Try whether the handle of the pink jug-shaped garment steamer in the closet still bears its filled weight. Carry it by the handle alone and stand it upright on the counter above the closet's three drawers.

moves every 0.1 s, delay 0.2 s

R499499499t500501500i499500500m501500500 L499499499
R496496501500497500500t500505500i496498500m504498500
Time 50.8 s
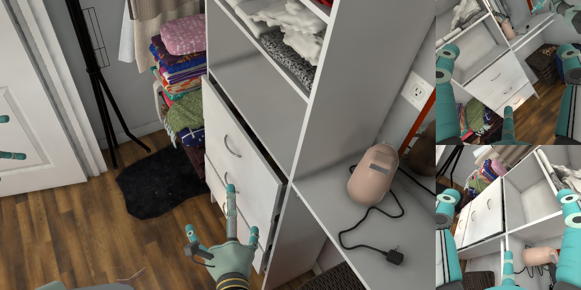C551 R501682344493522597592464515142t500418647i571541647m429541647e559714289 L369683390599511501501498400142t500582647i571459647m429459647e305735351

R491492505500492501500
R483487513500485503500t500504500i496498500m504498500
R475482523501477506500t500503500i497498500m503498500 L500499498
R468478530501470509500t500503500i497498500m503498500
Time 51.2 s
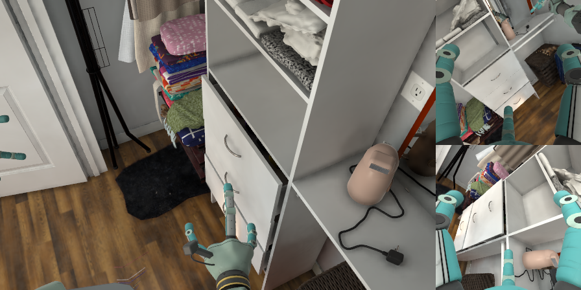C551 R500681345488523597591464520138t500423647i567539647m433539647e559713290 L369683390599511501501498400142t500582647i571459647m429459647e305735351

R464473532503465513500t500502501i496497501m505497501
R465469530504464517500t500512502i483490503m517490503
R467466526506464521500t500503501i495497501m504497501
R473463521507465525500t500510501i487493501m513493501
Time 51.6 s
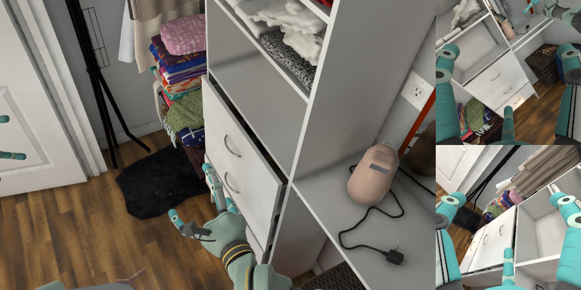C551 R490675353460520589585471544130t500426647i563537647m437537647e559716301 L369684390599511501501498400142t500582647i571459647m429459647e305735351

R479461517507467528500t500494498i509505497m491505497
R488459513508470530500
R497458511508473532500i511506498m489506498
R506458509508475534500
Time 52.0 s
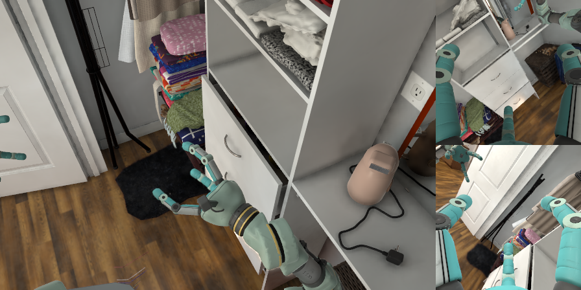C551 R479662361423497563563489577115t500431648i556532648m444532648e559723314 L369684390599511501501498400142t500582647i571459647m429459647e305735351

R514458508508477536500
R523460507507479537500
R531462507507481538500
R539465506506482539500
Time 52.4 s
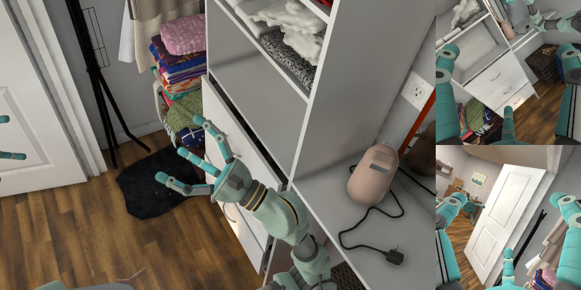C551 R481647364416461538541502591130t500427647i563536647m437536647e555733328 L369684390599511501501498400142t500582647i571459647m429459647e304735351

R546469507506484539500
R553475507505485540500
R559480508505486540500
R563487509504487540500
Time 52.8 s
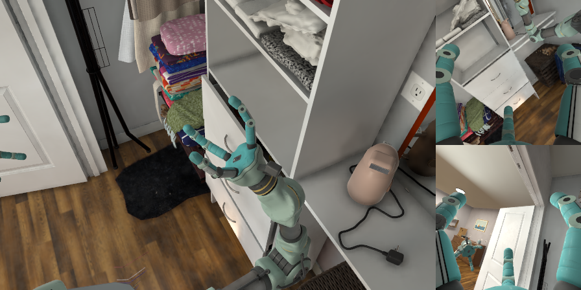C551 R494635366436426520519510598130t500427646i564536647m437536647e544746345 L369684390599511501501498400142t500582647i571459647m429459647e304735351

R566492510504489540500
R566499510504490540500
R567505510504490539500
R565512510503490538500
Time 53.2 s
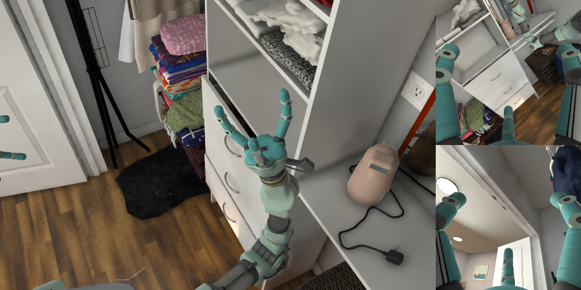C551 R513631369467406510502510599130t500427646i564536647m437536647e534755355 L369684390599511501501498400142t500582647i571459647m429459647e304735351

R564517511503491538500e487513506
R562522511502491538500e483512510
R561526512502492538500e476510517
R557531513502491538500e471508521 L499499499
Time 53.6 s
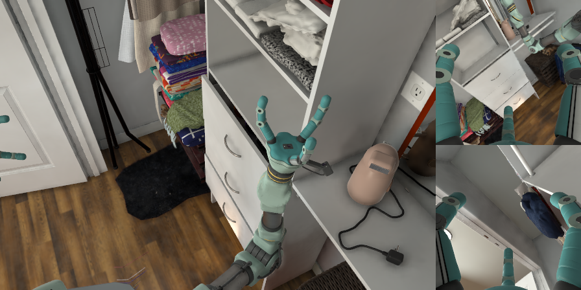C551 R539634374515401505486503599130t500427646i564536647m437536647e529760357 L369683390599511501501498400142t500582647i571459647m429459647e304735351

R554536513503491538500e466506525
R551541513503491538500
R547545513503491539500
R542549513503491540500
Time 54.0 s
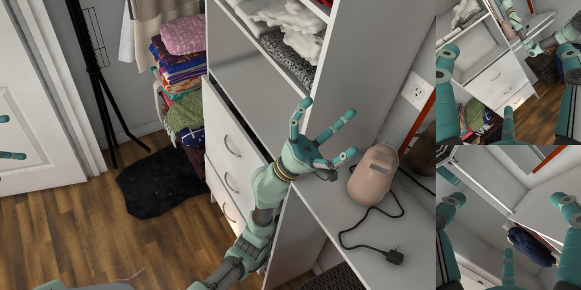C551 R560646378554416506477492597130t500427646i564536647m437536647e522763363 L369684390599511501501498400142t500582647i571459647m429459647e304735351

R536552513503490541500
R528555513503490541500
R520556513504490541500
R511555512504489541500
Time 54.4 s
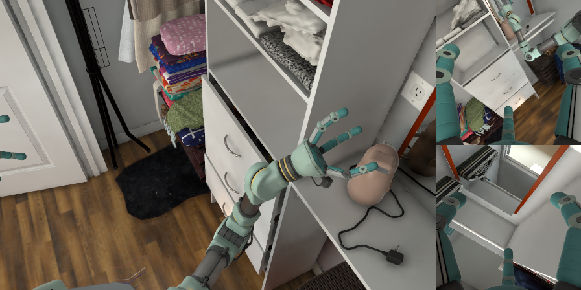C551 R575663383584447512473478594130t500427646i564536647m437536647e508762372 L369684390599511501501498400142t500582647i571459647m429459647e304735351

R503553511504489542500
R496547508504489539500
R490540505503490536500
R487530502503492529500
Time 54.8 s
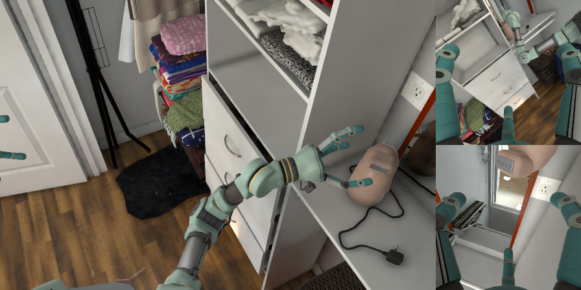C551 R579683388597489521476462589130t500427646i564536647m437536647e490751382 L369683390599511501501498400142t500582647i571459647m429459647e304735351

R488520501502494522500
R491512500501496514500
hold
R498502499500499503500
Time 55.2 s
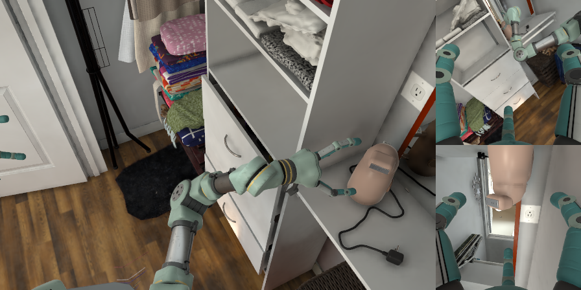C551 R575694389593519530482453586130t500427646i564536647m437536647e478736387 L369683390599511501501498400142t500582647i571459647m429459647e304735351

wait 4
R501498498
R501497497
hold
hold
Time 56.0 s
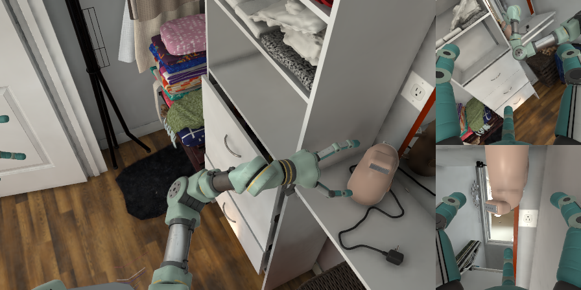C551 R574695390592523532482452586130t500427646i564536647m437536647e476732387 L369683390599511501501498400142t500582647i571459647m429459647e304735351

hold
hold
R507500501
R516502504
R528505508500500501500
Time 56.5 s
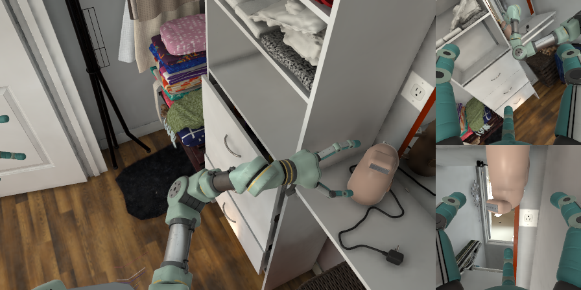C551 R575695389592523532482452586130t500427646i564536647m437536647e476732387 L369683390599511501501498400142t500582647i571459647m429459647e304735351

R537506511
R541507512
R541508512
R538508512
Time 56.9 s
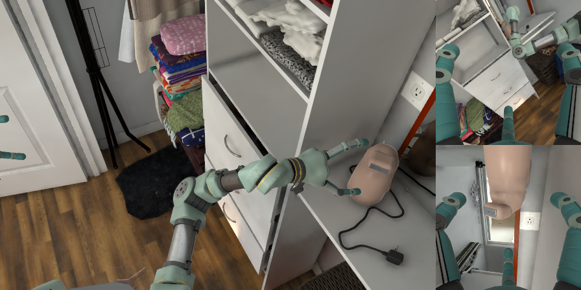C551 R582696392592523531483452586130t500427646i564536647m437537647e482732387 L369683390599511501501498400142t500582647i571459647m429459647e304735351

R536508511
R535507511
R534507510
R529506508
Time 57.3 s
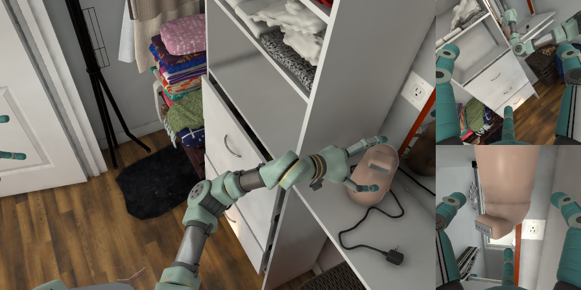C551 R595699396592524531483452586130t500427646i564536647m437537647e491733385 L369683390599511501501498400142t500582647i571459647m429459647e304735351

R523505506
R514502503
R506500501
hold
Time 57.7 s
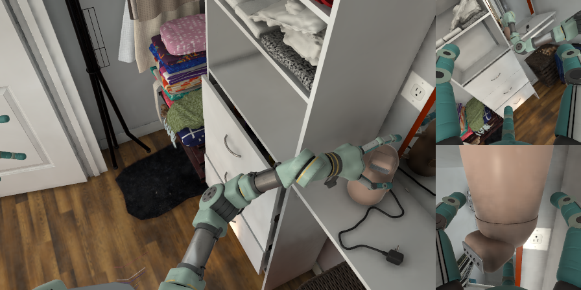C551 R605702400592524531483452586130t500427646i564536647m437537647e499734382 L369683390599511501501498400142t500582647i571459647m429459647e304735351

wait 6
R498498499
hold
hold
hold
Rt500506500i497498500m503498500
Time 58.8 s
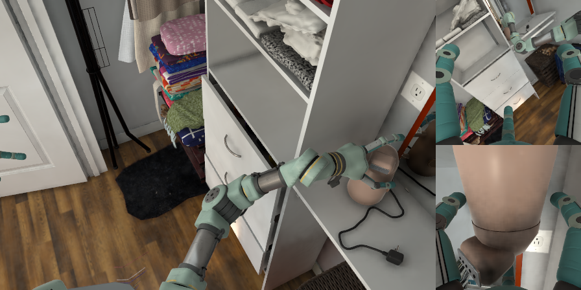C551 R607702400592523531483452586130t500427646i564536647m437536647e501734382 L369683390599511501501498400142t500582647i571459647m429459647e304735351

Rt500514500i490494500m510494500
Rt500512500
Rt500508500i490495500m510495500
Ri490495500m510495500
Rt500495500i490494500m510494500
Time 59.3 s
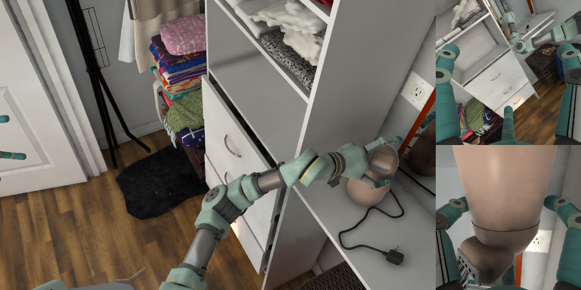C551 R607702400592523531483452586109t500439647i555531647m445531647e500734382 L369683390599511501501498400142t500582647i571459647m429459647e304735351

Rt500491500i490494500m510494500
Rt500499500i498499500m502499500
R500498498t500507501i495497500m504498500
Rt500514500i490494499m508495499
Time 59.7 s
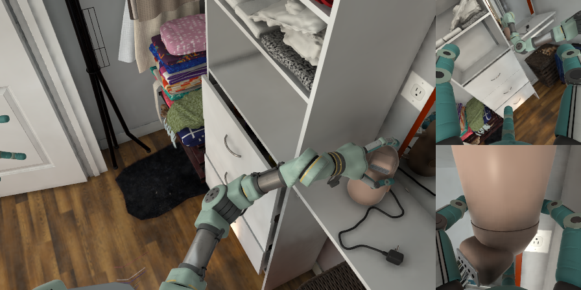C551 R607702401592523532483452586096t500433647i545526647m457525647e500734382 L369684390599511501501498400142t500582647i571459647m429459647e304735351

Rt500513500i487492498m511493498
Rt500513500i482489497m514492498
Rt500516500i481487497m512493498
R499497497500497500500t500516499m511494498
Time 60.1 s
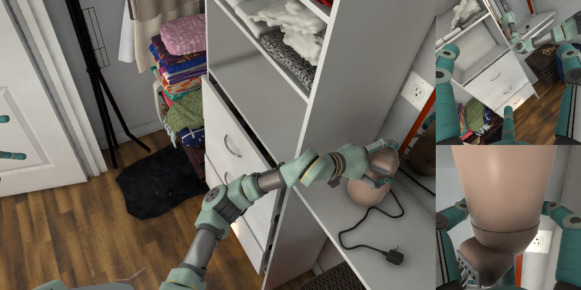C551 R607702400592524531483452586087t500440647i543527647m462522646e501734382 L369683390599511501501498400142t500582647i571459647m429459647e304735351

R500498495500494500500
R500498492500489500500i484488497m511495498
R501498489500484500500
R501497487501480500500
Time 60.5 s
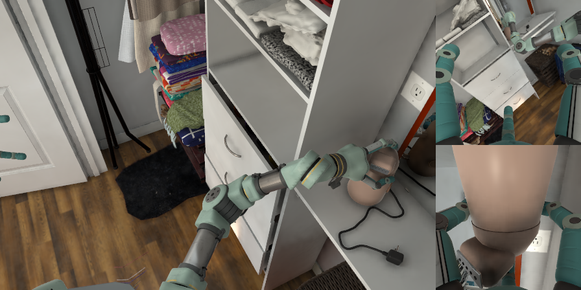C551 R607702400591524535480452585085t500442646i543527647m463522646e501734382 L369683390599511501501498400142t500582647i571459647m429459647e304735351

R502497485501477500500
R502497485500476500500
R503497485500475500500t500513500i484486497m512494498
R502498485500475500500
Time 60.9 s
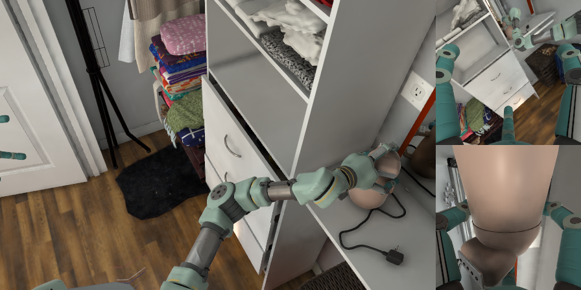C551 R607702397581524554462451579085t500443646i544528647m463523646e504729381 L369683390599511501501498400142t500582647i571459647m429459647e304735351

R502498485500474500500
R502498485500474500500
R503498485500474500500
R503498485500475500500i483486497m512496498
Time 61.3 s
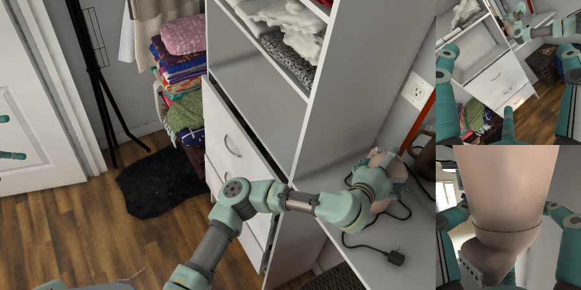C551 R608702394563524574441451565085t500443646i544527647m464523646e512718376 L369683390599511501501498400142t500582647i571459647m429459647e304735351

R503498485500475500500
R503498485500475500500
R503498485500474500500
R503498486500474500500
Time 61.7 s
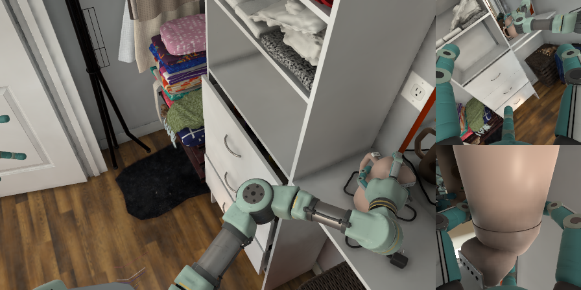C551 R608702390540523589426451546085t500443646i544527647m464523646e522705367 L369683390599511501501498400142t500582647i571459647m429459647e304735351

R502498486500475500500
R502498487500477500500
R502498488500480500500
R501498491500484500500
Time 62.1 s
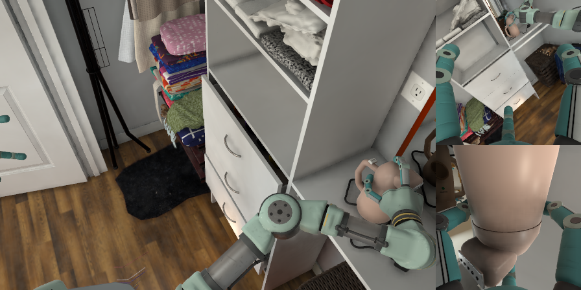C551 R609702386513523596416451523085t500443646i544527647m464523646e534696352 L369683390599511501501498400142t500582647i571459647m429459647e304735351

R500498493500489500500t501512500m511497498
R499498496500493500500
R499498497
hold
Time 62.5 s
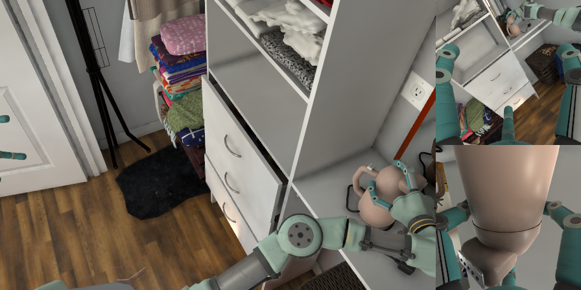C551 R609702384496523597413451508085t500443646i544527647m464524646e542696340 L369683390599511501501498400142t500582647i571459647m429459647e304735351

hold
hold
hold
hold
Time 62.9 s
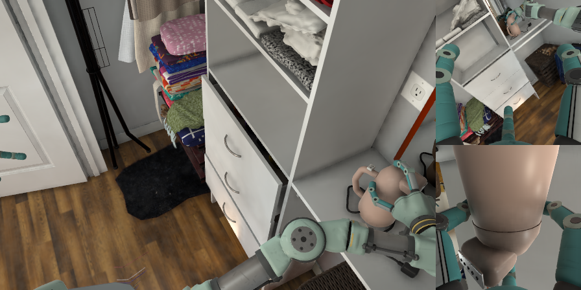C551 R609702384494523597413451507085t500443646i544527647m464524646e544696337 L369684390599511501501498400142t500582647i571459647m429459647e304735351

hold
Rt500506500i491493499m505499499
Rt500501500i500500501m501500500
Rt500498500i501501500m499501500
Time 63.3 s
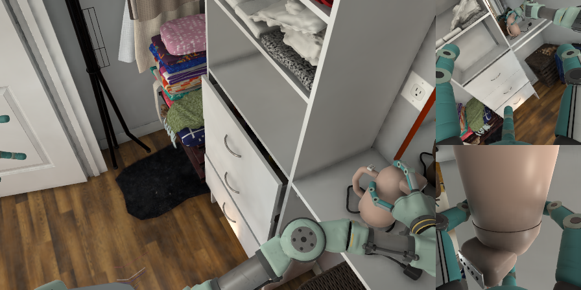C551 R609702383494523597413451507085t500443646i544527647m464524646e544696337 L369683390599511501501498400142t500582647i571459647m429459647e304735351

Rt500497500i502501500m498501500
Rt500496500i503501500m497502500
Rt500493500i507503500m489505500
Rt500486500i514506500m479511500
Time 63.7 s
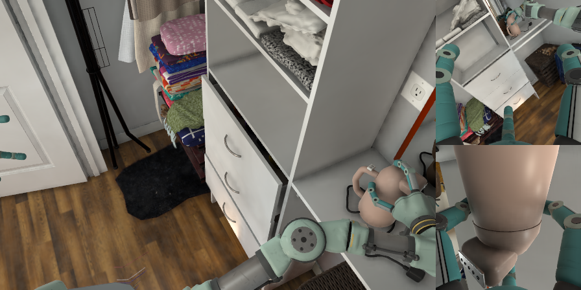C551 R609702383494523597413451507090t500440646i546529647m462525646e544696337 L369683390599511501501498400142t500582647i571459647m429459647e304735351

Rt500479500i519510499m474513500
Rt500486500i518509499m477512499
Rt500493500m486507499
Rt500498500m493503500
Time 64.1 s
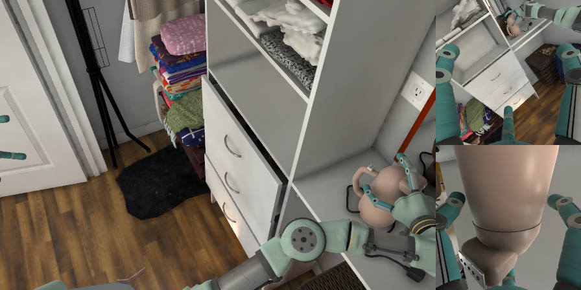C551 R609702383494523597413451507124t500425647i560535647m444534647e544696337 L369683390599511501501498400142t500582647i571459647m429459647e304735351

Rt500499500
hold
hold
hold
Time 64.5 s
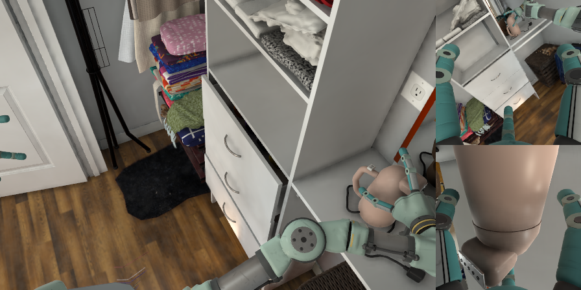C551 R609702383494523597413451507142t500417647i571541646m429542647e544696337 L369683390599511501501498400142t500582647i571459647m429459647e304735351

hold
R499496490t500509500i492495500m508495500
R500494480t500513500i489494500m511493500
R500490465t500511500i490494500
R500488455500502499500t500508500i490494500m508495499
R496488458499509498500t500506500i490494500m509495500
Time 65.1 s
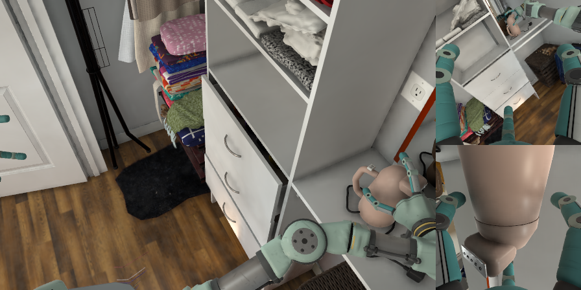C551 R609701380494523597413451507127t500428647i562536647m438536647e544695336 L369684390599511501501498400142t500582647i571459647m429459647e304735351

R491491468499516496500t500505500i490494500m510495500
R486493479498522495500t500506500i490494500m510494500
R480497489497526493500t500507500i490494500m510494500
R475499496496530492500t500508500i490494500m510494500
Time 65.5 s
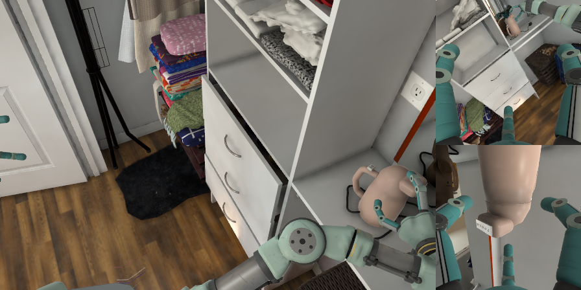C551 R609698367506524597413453517105t500436647i551529647m448530647e542688334 L369683390599511501501498400142t500582647i571459647m429459647e304735351

R470503503494534491500t500508500i490494500m510494500
R465506509492537489500t500508500i490494500m510494500e438552585
R459509517491538486500t500509500i491495500m510494500e429573584
R452513526490536483500t500509500i495498500m505497500e418590577
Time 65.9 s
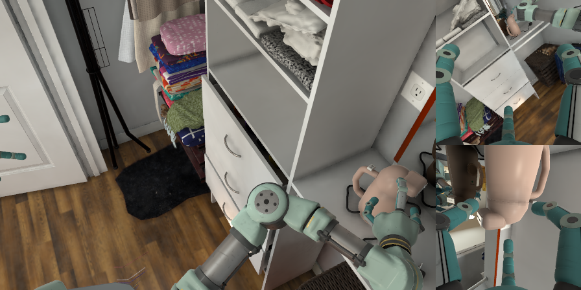C551 R602699367540527588421463548081t500445647i539522647m460523647e527689355 L369683390599511501501498400142t500582647i571459647m429459647e304735351

R448519533490532480500t500511500i496498500m505497500e413606562
R447524538492524477500t500512500i498499500e417621542
R451529539495516476500t500507498i489493497m512493497
R461531537499508478500t500503500i499499500m501500500
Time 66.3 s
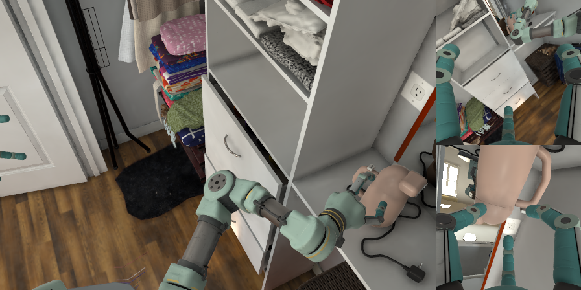C551 R588703375575523561441483579061t500458647i532519647m468518647e502714380 L369684390599511501501498400142t500582647i571459647m429459647e304735351

R473530532501503482500t500502500
R485526524502500487500
R494519515501499492500
R498510507501499496500i501501500
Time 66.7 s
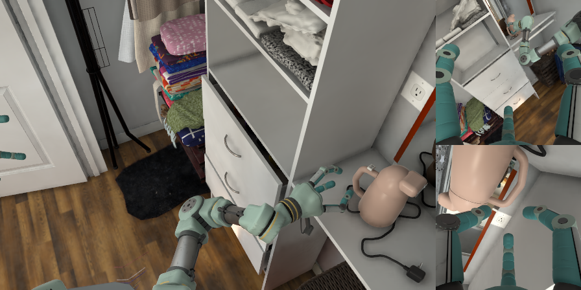C551 R576713387585505553447498585053t500464647i529517646m471517647e483752384 L369683390599511501501498400142t500582647i571459647m429459647e304735351

R500504502
hold
hold
hold
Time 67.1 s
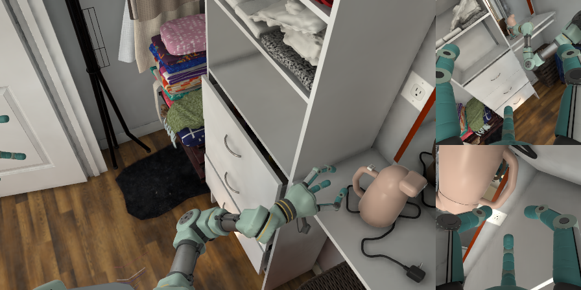C551 R575716390585500553447500585054t500465647i530518647m470518647e480764380 L369683390599511501501498400142t500582647i571459647m429459647e304735351

hold
hold
R501498499
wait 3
R507499503
R514499507500501500500
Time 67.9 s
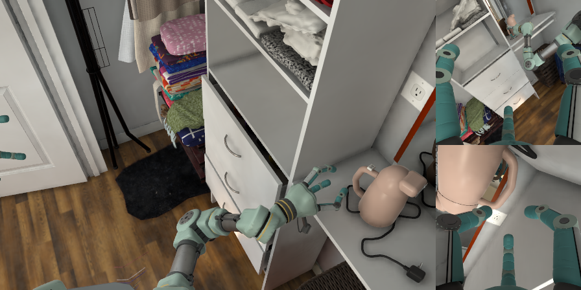C551 R575716390584500554446500584054t500465647i530518647m470518647e480765380 L369684390599511501501498400142t500582647i571459647m429459647e304735351

R524500513
R530500517500502500500e516502496
R532500518e518500496
R530499517
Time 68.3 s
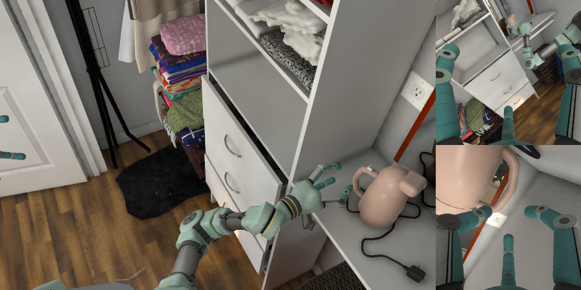C551 R580717393585500553447500585054t500465647i530518647m470518647e483765379 L369683390599511501501498400142t500582647i571459647m429459647e304735351

R527499516
R524499516
R521499518
R517499519
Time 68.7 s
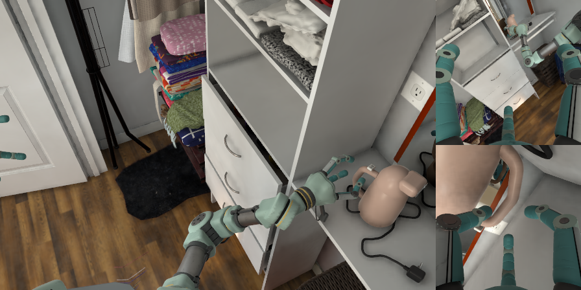C551 R590717399585500552448500585054t500465647i530518647m470518647e489765378 L369683390599511501501498400142t500582647i571459647m429459647e304735351

R515498520
R513498520
R513498520
R513498518e506493501
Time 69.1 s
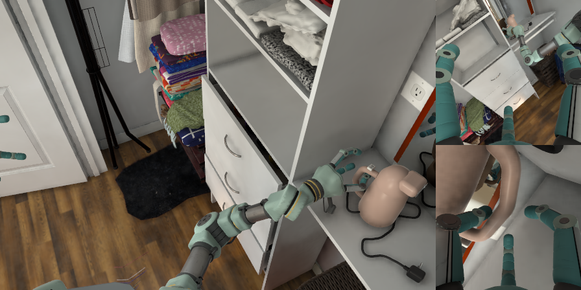C551 R596717406586500552448500586054t500465647i530518647m470518647e494764377 L369683390599511501501498400142t500582647i571459647m429459647e304735351

R512498514
R510498510
hold
R503498502
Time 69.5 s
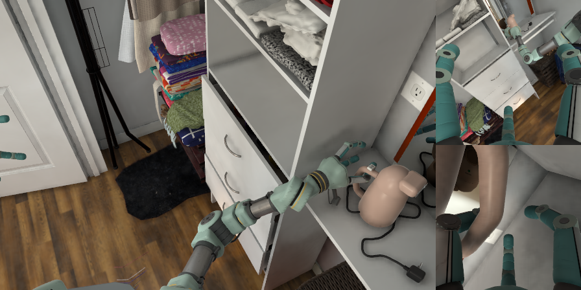C551 R600717412586500552448500586054t500465647i530518647m470518647e497762377 L369684390599511501501498400142t500582647i571459647m429459647e304735351

hold
hold
hold
hold
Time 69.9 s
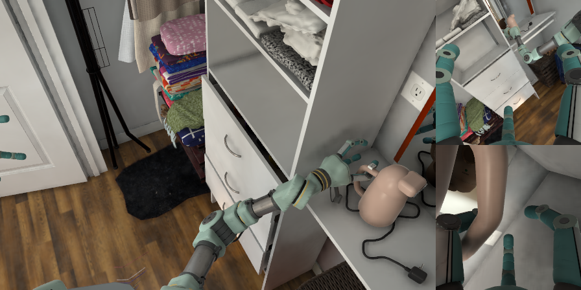C551 R601717413586500552448500586054t500465647i530518647m470518647e498761377 L369683390599511501501498400142t500582647i571459647m429459647e304735351

hold
hold
R499498498
hold
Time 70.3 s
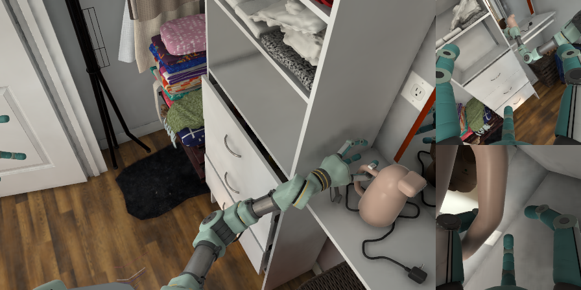C551 R601717413586500552448500586054t500465647i530518647m470518647e498761377 L369683390599511501501498400142t500582647i571459647m429459647e304735351

hold
Rt500504501i499500501m500499501
Rt500520502i500501505m500500504
Rt500541499i489497507m510494507
Rt500556488i483494507m515491507
Rt500549482
Rt500529484m510494501
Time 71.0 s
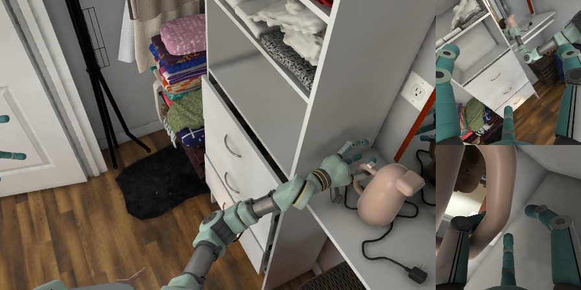C551 R602717413585500552448500585042t500483650i530519651m470517651e498761377 L369683390599511501501498400142t500582647i571459647m429459647e304735351

Rt500515488m506496499
Rt500509493i495495499m503498500
Rt500508493i495494499
Rt500508493i495493499
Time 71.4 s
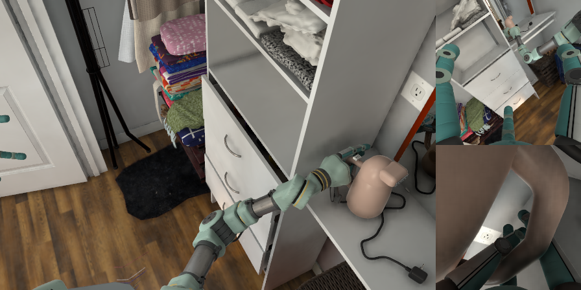C551 R601717414585500552448500585031t500528635i517517656m484509656e498761377 L369684390599511501501498400142t500582647i571459647m429459647e304735351

Rt500507494i495492499
R498496498t500507494i496492499
R498489498t500508492i495491499
R499481498t500508492i494489498
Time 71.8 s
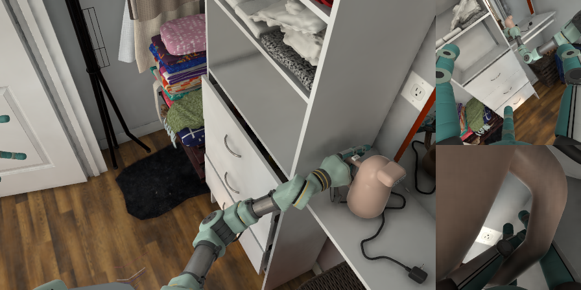C551 R601717413585500552448499585032t500531633i516518656m485508656e498761377 L369683390599511501501498400142t500582647i571459647m429459647e304735351

R499472498t500508492i493488498
R499468498t500507494i494488498
R498466498t500506494i494490498
R498465498t500505495i496491498
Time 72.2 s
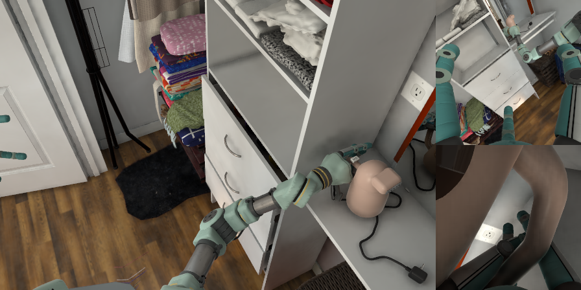C551 R602713413586499552448499586032t500535629i514514656m485508656e498758378 L369683390599511501501498400142t500582647i571459647m429459647e304735351

R498468498t500507493i498491498
R498473498i498491498e501475506
R498481498i499492499
hold
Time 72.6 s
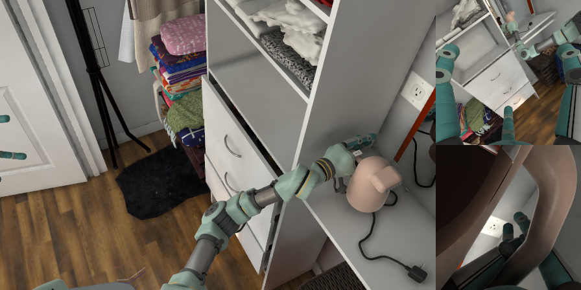C551 R601704413586499552448498586029t500534629i510512655m485508656e500751380 L369683390599511501501498400142t500582647i571459647m429459647e304735351

Rt500505495i500493499
Ri500493499
Ri501493499
Ri502494500
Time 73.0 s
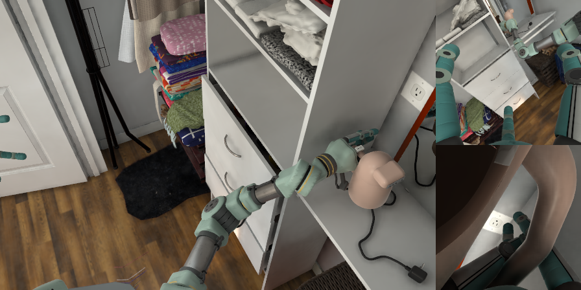C551 R601700413585499552448499585028t500534630i510511655m485508656e500747380 L369683390599511501501498400142t500582647i571459647m429459647e304735351

R499497498497500502500
R498498498496500504500
R498500498494500507500i501494500
R498502498492500509500
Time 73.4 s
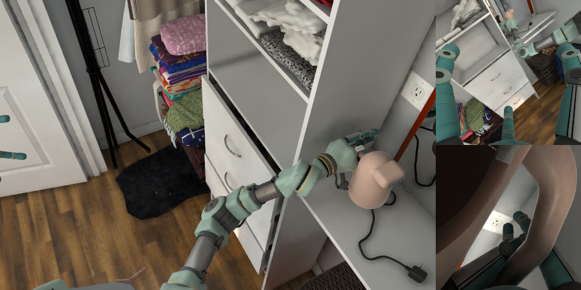C551 R601700413586499552448498585029t500534629i512511655m485508656e500747381 L369683390599511501501498400142t500582647i571459647m429459647e304735351

R498502498491500511500
R498503498490500512500i501494499
R497502498491500511500t500504496i499493499
R497501498492500509500
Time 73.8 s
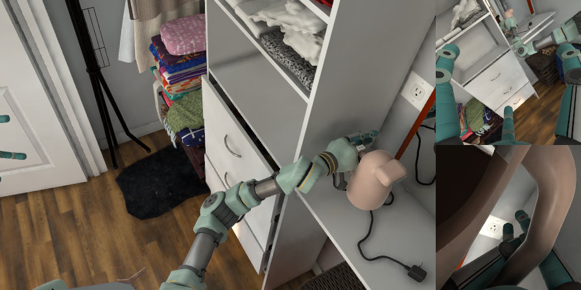C551 R601701413585509552448498586031t500534629i514513656m485508656e499742382 L369683390599511501501498400142t500582647i571459647m429459647e304735351

R498500498494500507500
R498498498i499493499
hold
hold
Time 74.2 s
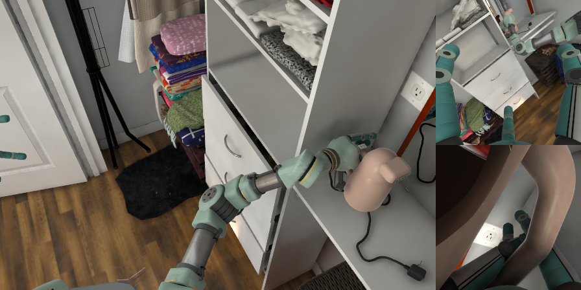C551 R601703413584521551448499586030t500534629i514512656m485508656e498735383 L369683390599511501501498400142t500582647i571459647m429459647e304735351

hold
Ri500494499
Rt500503497
R495497496
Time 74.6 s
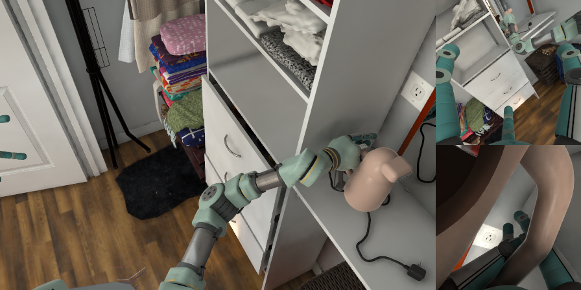C551 R601704413583523551448498586029t500534629i512512655m485508656e498734383 L369683390599511501501498400142t500582647i571459647m429459647e304735351

R488497491
R478497483i500495500
R466496476497501500500
R454496469497502500500i501495500
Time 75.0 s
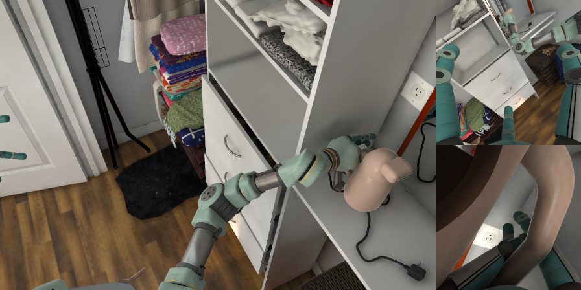C551 R600704412583523551448498586029t500534629i511511655m485508656e497734383 L369683390599511501501498400142t500582647i571459647m429459647e304735351

R444496466t500503497
R437496466498503501500i500495499e449500509
R434497469e446499507
R431497475498503501500e443501504
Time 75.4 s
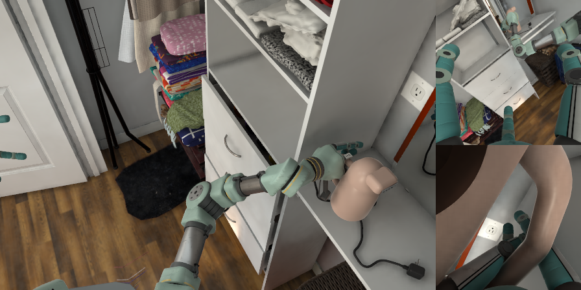C551 R588704404584522549449499586029t500534630i513512655m485508656e487736386 L369683390599511501501498400142t500582647i571459647m429459647e304735351

R429497481497503501500e440504501
R428498490i500495500
R427498500
R429497512i500496500
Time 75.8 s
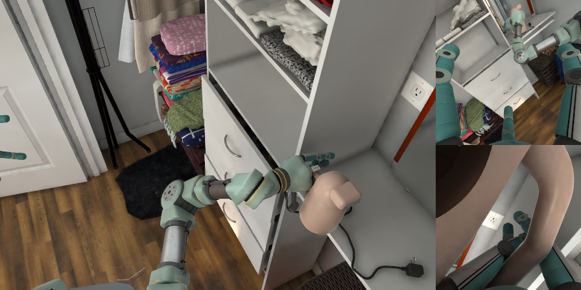C551 R566703395585522547452498588029t500534629i512511655m485508656e469737387 L369683390599511501501498400142t500582647i571459647m429459647e304735351

R433497524497499501500i501496500
R440497536497497501500
R448497546498495501500
R458497555498494501500
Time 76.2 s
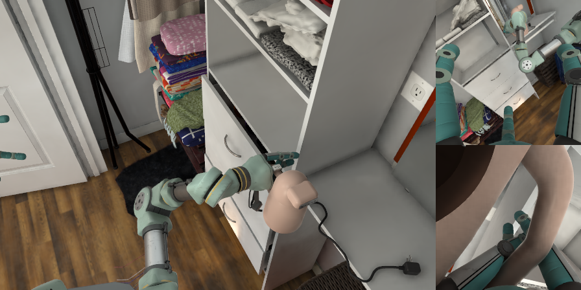C551 R543704398586523546453499588030t500534630i513512655m485508656e449742385 L369684390599511501501498400142t500582647i571459647m429459647e304735351

R467497561498493501500e491512495
R477498566497492500500e505507500
R487498568498491500500e513501504
R495498569498489500500i499495499e518494507
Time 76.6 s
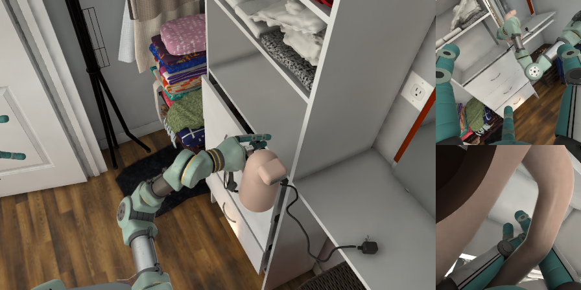C551 R527703415583523551448499585030t500534630i513513656m485508656e438746381 L369684390599511501501498400142t500582647i571459647m429459647e304735351

R502498569498488501500
R509497568498487501500i500494499
R515497567498487501500
R521497566498486500500
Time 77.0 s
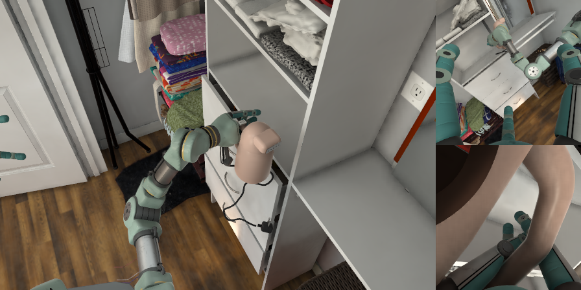C551 R524704438577523560439499579029t500534630i512513655m485508656e443747382 L369684390599511501501498400142t500582647i571459647m429459647e304735351

R526496564498486500500i500494500
R532496561498486500500
R537495559498485500500
R541496554498485500500i500494499
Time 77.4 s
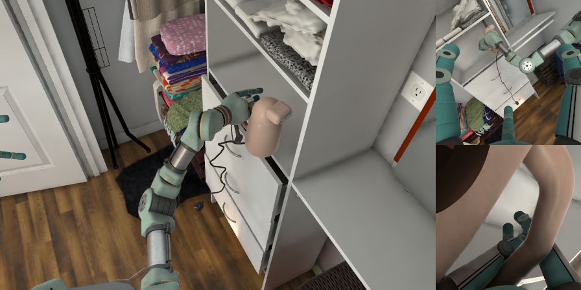C551 R528704458569523569430499571029t500534630i512512655m485508656e456742386 L369684390599511501501498400142t500582647i571459647m429459647e304735351

R544497549498486500500
R543500540498487500500
R540504532498489500500
R533508522498491499500i500494500
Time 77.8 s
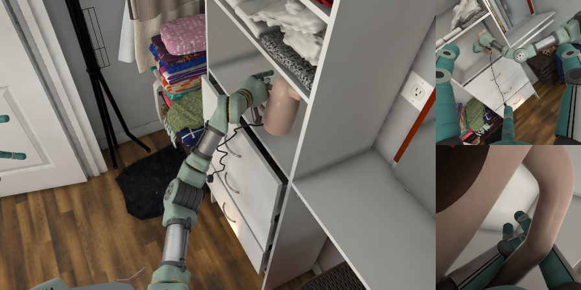C551 R540704482556523580418499558029t500534630i512512655m485508656e475732388 L369684390599511501501498400142t500582647i571459647m429459647e304735351

R526511513498493499500
R518512506i500494500
R511512501498497499500
R506513498t500504496i500493499
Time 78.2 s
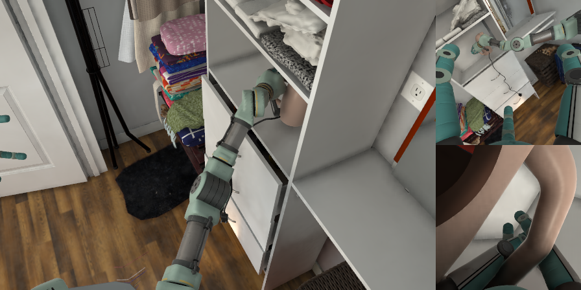C551 R552708493547523585413499549030t500533630i513513656m485508656e493721384 L369683390599511501501498400142t500582647i571459647m429459647e304735351

R502516495i499492499
R500517495i499492499
R498515494t500504496
R498511495t500505495i499492499
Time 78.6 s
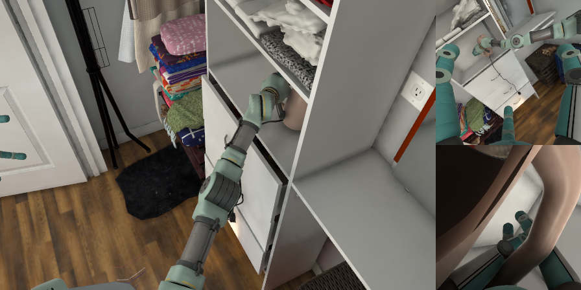C551 R555714494545523586412499547030t500534630i513513656m485508656e498721383 L369683390599511501501498400142t500582647i571459647m429459647e304735351

R498506494t500505495
R499502495
Rt500504496
hold
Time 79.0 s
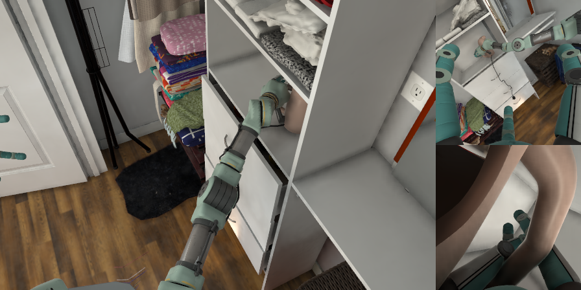C551 R555719494545523586412499547030t500536628i514510655m485508656e497726383 L369684390599511501501498400142t500582647i571459647m429459647e304735351

Rt500503496i498496499
Rt500503497i498497499
Rt500502498
Ri499498499
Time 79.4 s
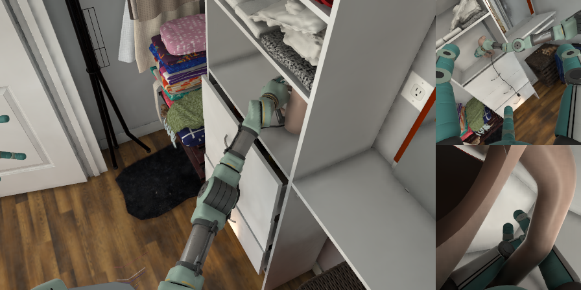C551 R555719494546524586412500547030t500536627i513510655m485508656e497727383 L369684390599511501501498400142t500582647i571459647m429459647e304735351

Rt500502498
Ri499499500
Rt500501498i498498499
Ri499499500
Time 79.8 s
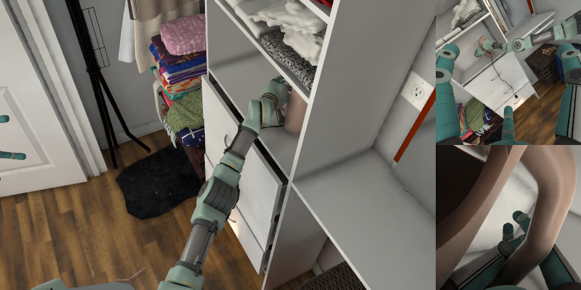C551 R555719494546524586412500547029t500536627i512510654m485508656e497727383 L369684390599511501501498400142t500582647i571459647m429459647e304735351

Ri500499500
Ri500499500
Rt500499501i500499500
Rt500500501i501500500
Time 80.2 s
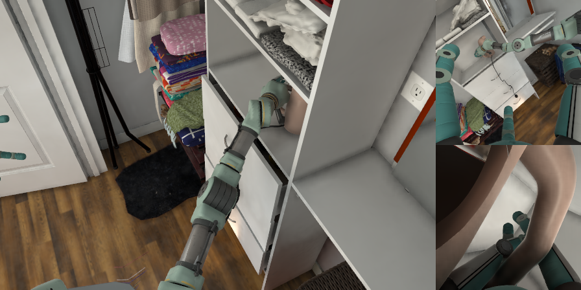C551 R555719494546524586412500547030t500536626i511511655m485508656e497726383 L369684390599511501501498400142t500582647i571459647m429459647e304735351

Rt500499501
Rt500501499
Rt500502498i499499500
Rt500498502i499500500
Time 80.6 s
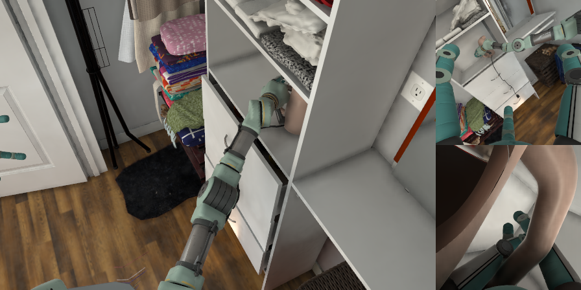C551 R555719494546524586412500547030t500535628i512511655m485508656e497726383 L369684390599511501501498400142t500582647i571459647m429459647e304735351

Rt500483514i508505502m491505501
Rt500453527i528514502m473516501
Rt500423525i547523496m456526496
Rt500404505i549524490m453527490
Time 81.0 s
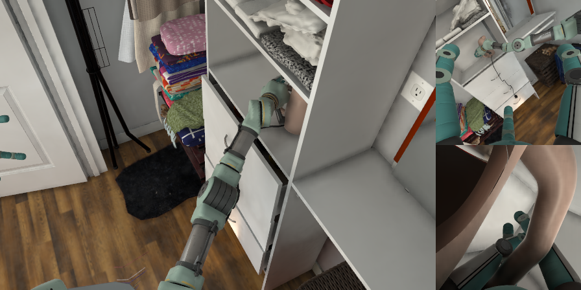C551 R555719494546524586412500547029t500531632i513513655m484509656e497726383 L369684390599511501501498400142t500582647i571459647m429459647e304735351

Rt500431494i535518489m467520489
Rt500460491m482511492
Rt500479490
Rt500484490i503501499
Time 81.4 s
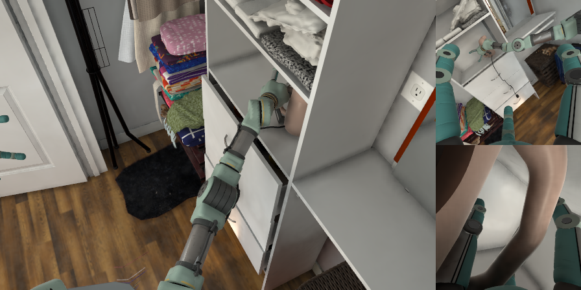C551 R554719494546524586412501547124t500436655i563537650m437536650e497726383 L369684390599511501501498400142t500582647i571459647m429459647e304735351

Rt500486492
Rt500492494
hold
Rt500499500
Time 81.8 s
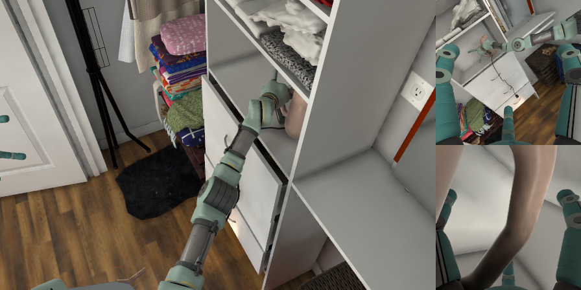C551 R555719494545524586412500547142t500413643i571541647m430541647e497726383 L369684390599511501501498400142t500582647i571459647m429459647e304735351

Rt500501502
Rt500505504
Rt500507505
Rt500506504
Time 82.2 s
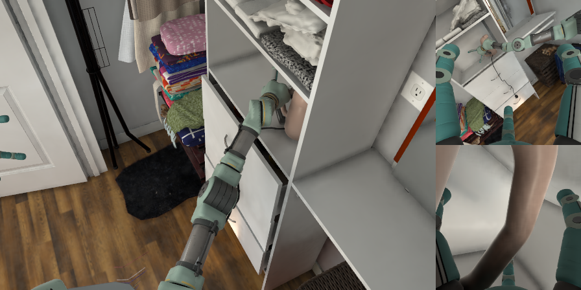C551 R555719494545524586412500547142t500410641i571541647m429541646e497726383 L369683390599511501501498400142t500582647i571459647m429459647e304735351

hold
hold
hold
hold
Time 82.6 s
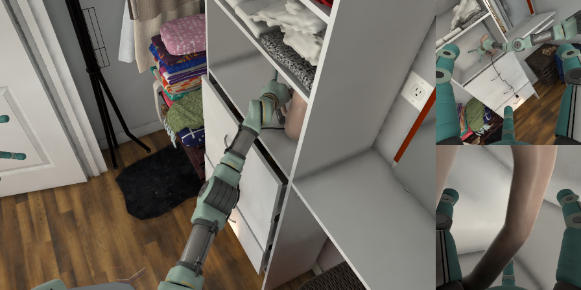C551 R555719494545524586412501547142t500417646i571541647m429541646e497726383 L369683390599511501501498400142t500582647i571459647m429459647e304735351

hold
hold
hold
hold
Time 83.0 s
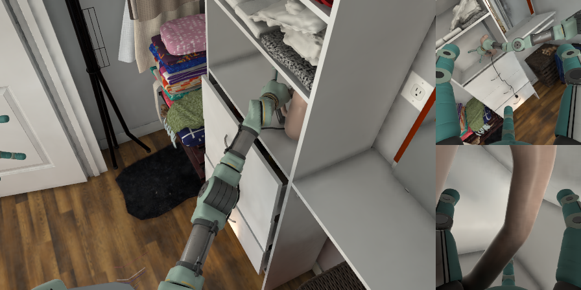C551 R555719494545524586412500547142t500418647i571541647m429541646e497726383 L369683390599511501501498400142t500582647i571459647m429459647e304735351

hold
hold
hold
hold
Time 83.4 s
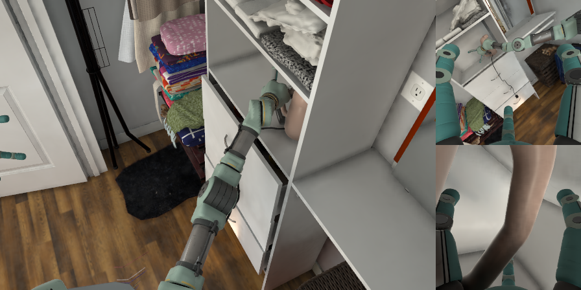C551 R555719494545524586412500547142t500418647i571541647m429541646e497726383 L369683390599511501501498400142t500582647i571459647m429459647e304735351

hold
hold
hold
hold
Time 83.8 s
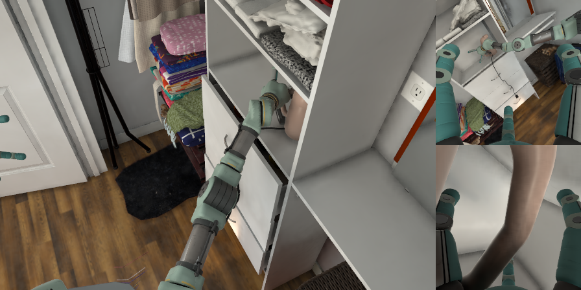C551 R555719494545524586412500547142t500418647i571541647m429541646e497726383 L369683390599511501501498400142t500582647i571459647m429459647e304735351

hold
R492498497
R485498497
R478497496
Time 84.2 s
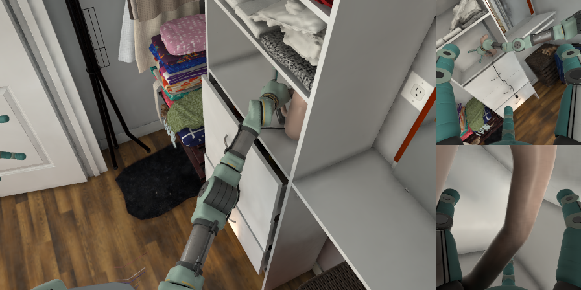C551 R555719494545524586412500547142t500418647i571541647m429541646e497726383 L369683390599511501501498400142t500582647i571459647m429459647e304735351

R474497494
R472495489e468521506
R470495483
R469494474
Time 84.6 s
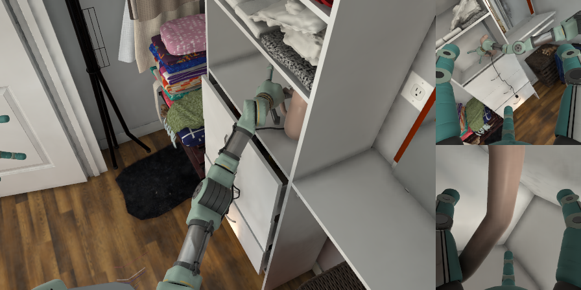C551 R550719493545524586411500546142t500418647i571541647m429541646e492730385 L369683390599511501501498400142t500582647i571459647m429459647e304735351

R467493465
R467492453
R466491444
R466491437
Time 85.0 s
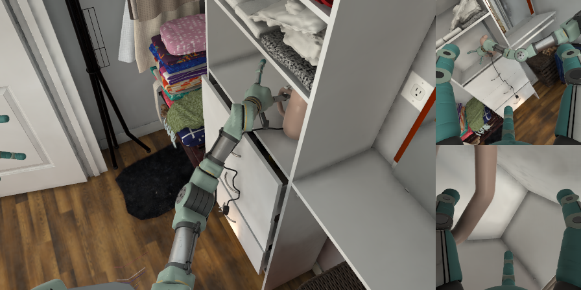C551 R541718488545524586411500546142t500418647i571541647m429541646e479740387 L369684390599511501501498400142t500582647i571459647m429459647e304735351

R466490435
R469491439e453509494
R473492446e458503494
R479494458
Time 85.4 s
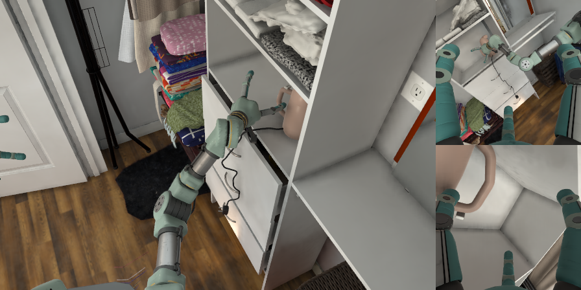C551 R530715471545524586411500546142t500418647i571541647m429541646e462748385 L369683390599511501501498400142t500582647i571459647m429459647e304735351

R485495470
R492496482
R497497491
hold
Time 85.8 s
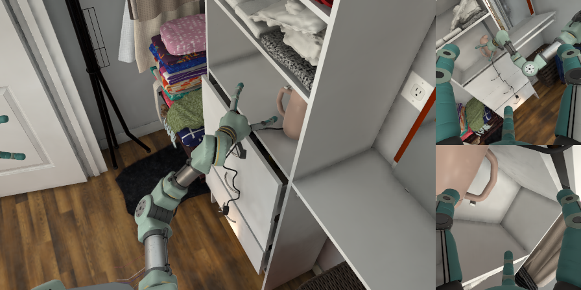C551 R521713453545524586411500546142t500418647i571541647m429541646e450749384 L369684390599511501501498400142t500582647i571459647m429459647e304735351

hold
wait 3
R502499499
hold
hold
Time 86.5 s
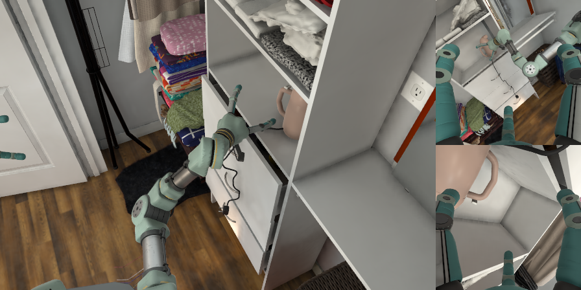C551 R520713451545524586411500547142t500418647i571541647m429541646e449749383 L369683390599511501501498400142t500582647i571459647m429459647e304735351

R501499499
hold
hold
hold
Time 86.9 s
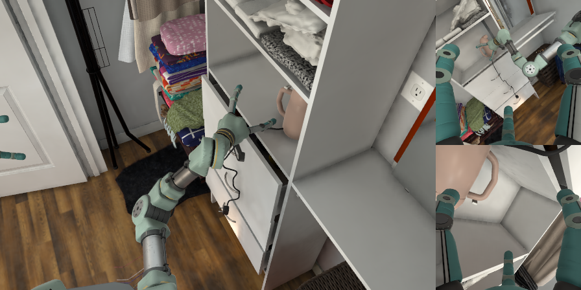C551 R520713451545524586411500547142t500418647i571541647m429541646e449749383 L369684390599511501501498400142t500582647i571459647m429459647e304735351

hold
hold
hold
hold
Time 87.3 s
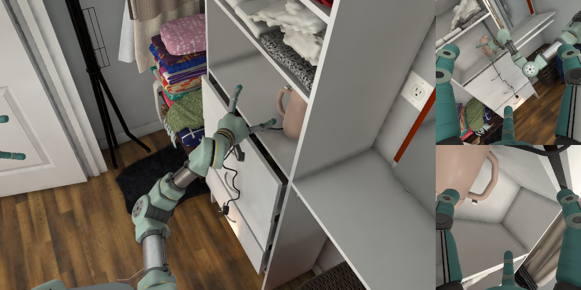C551 R520713451545524586411500547142t500418647i571541647m429541646e449749383 L369684390599511501501498400142t500582647i571459647m429459647e304735351

done
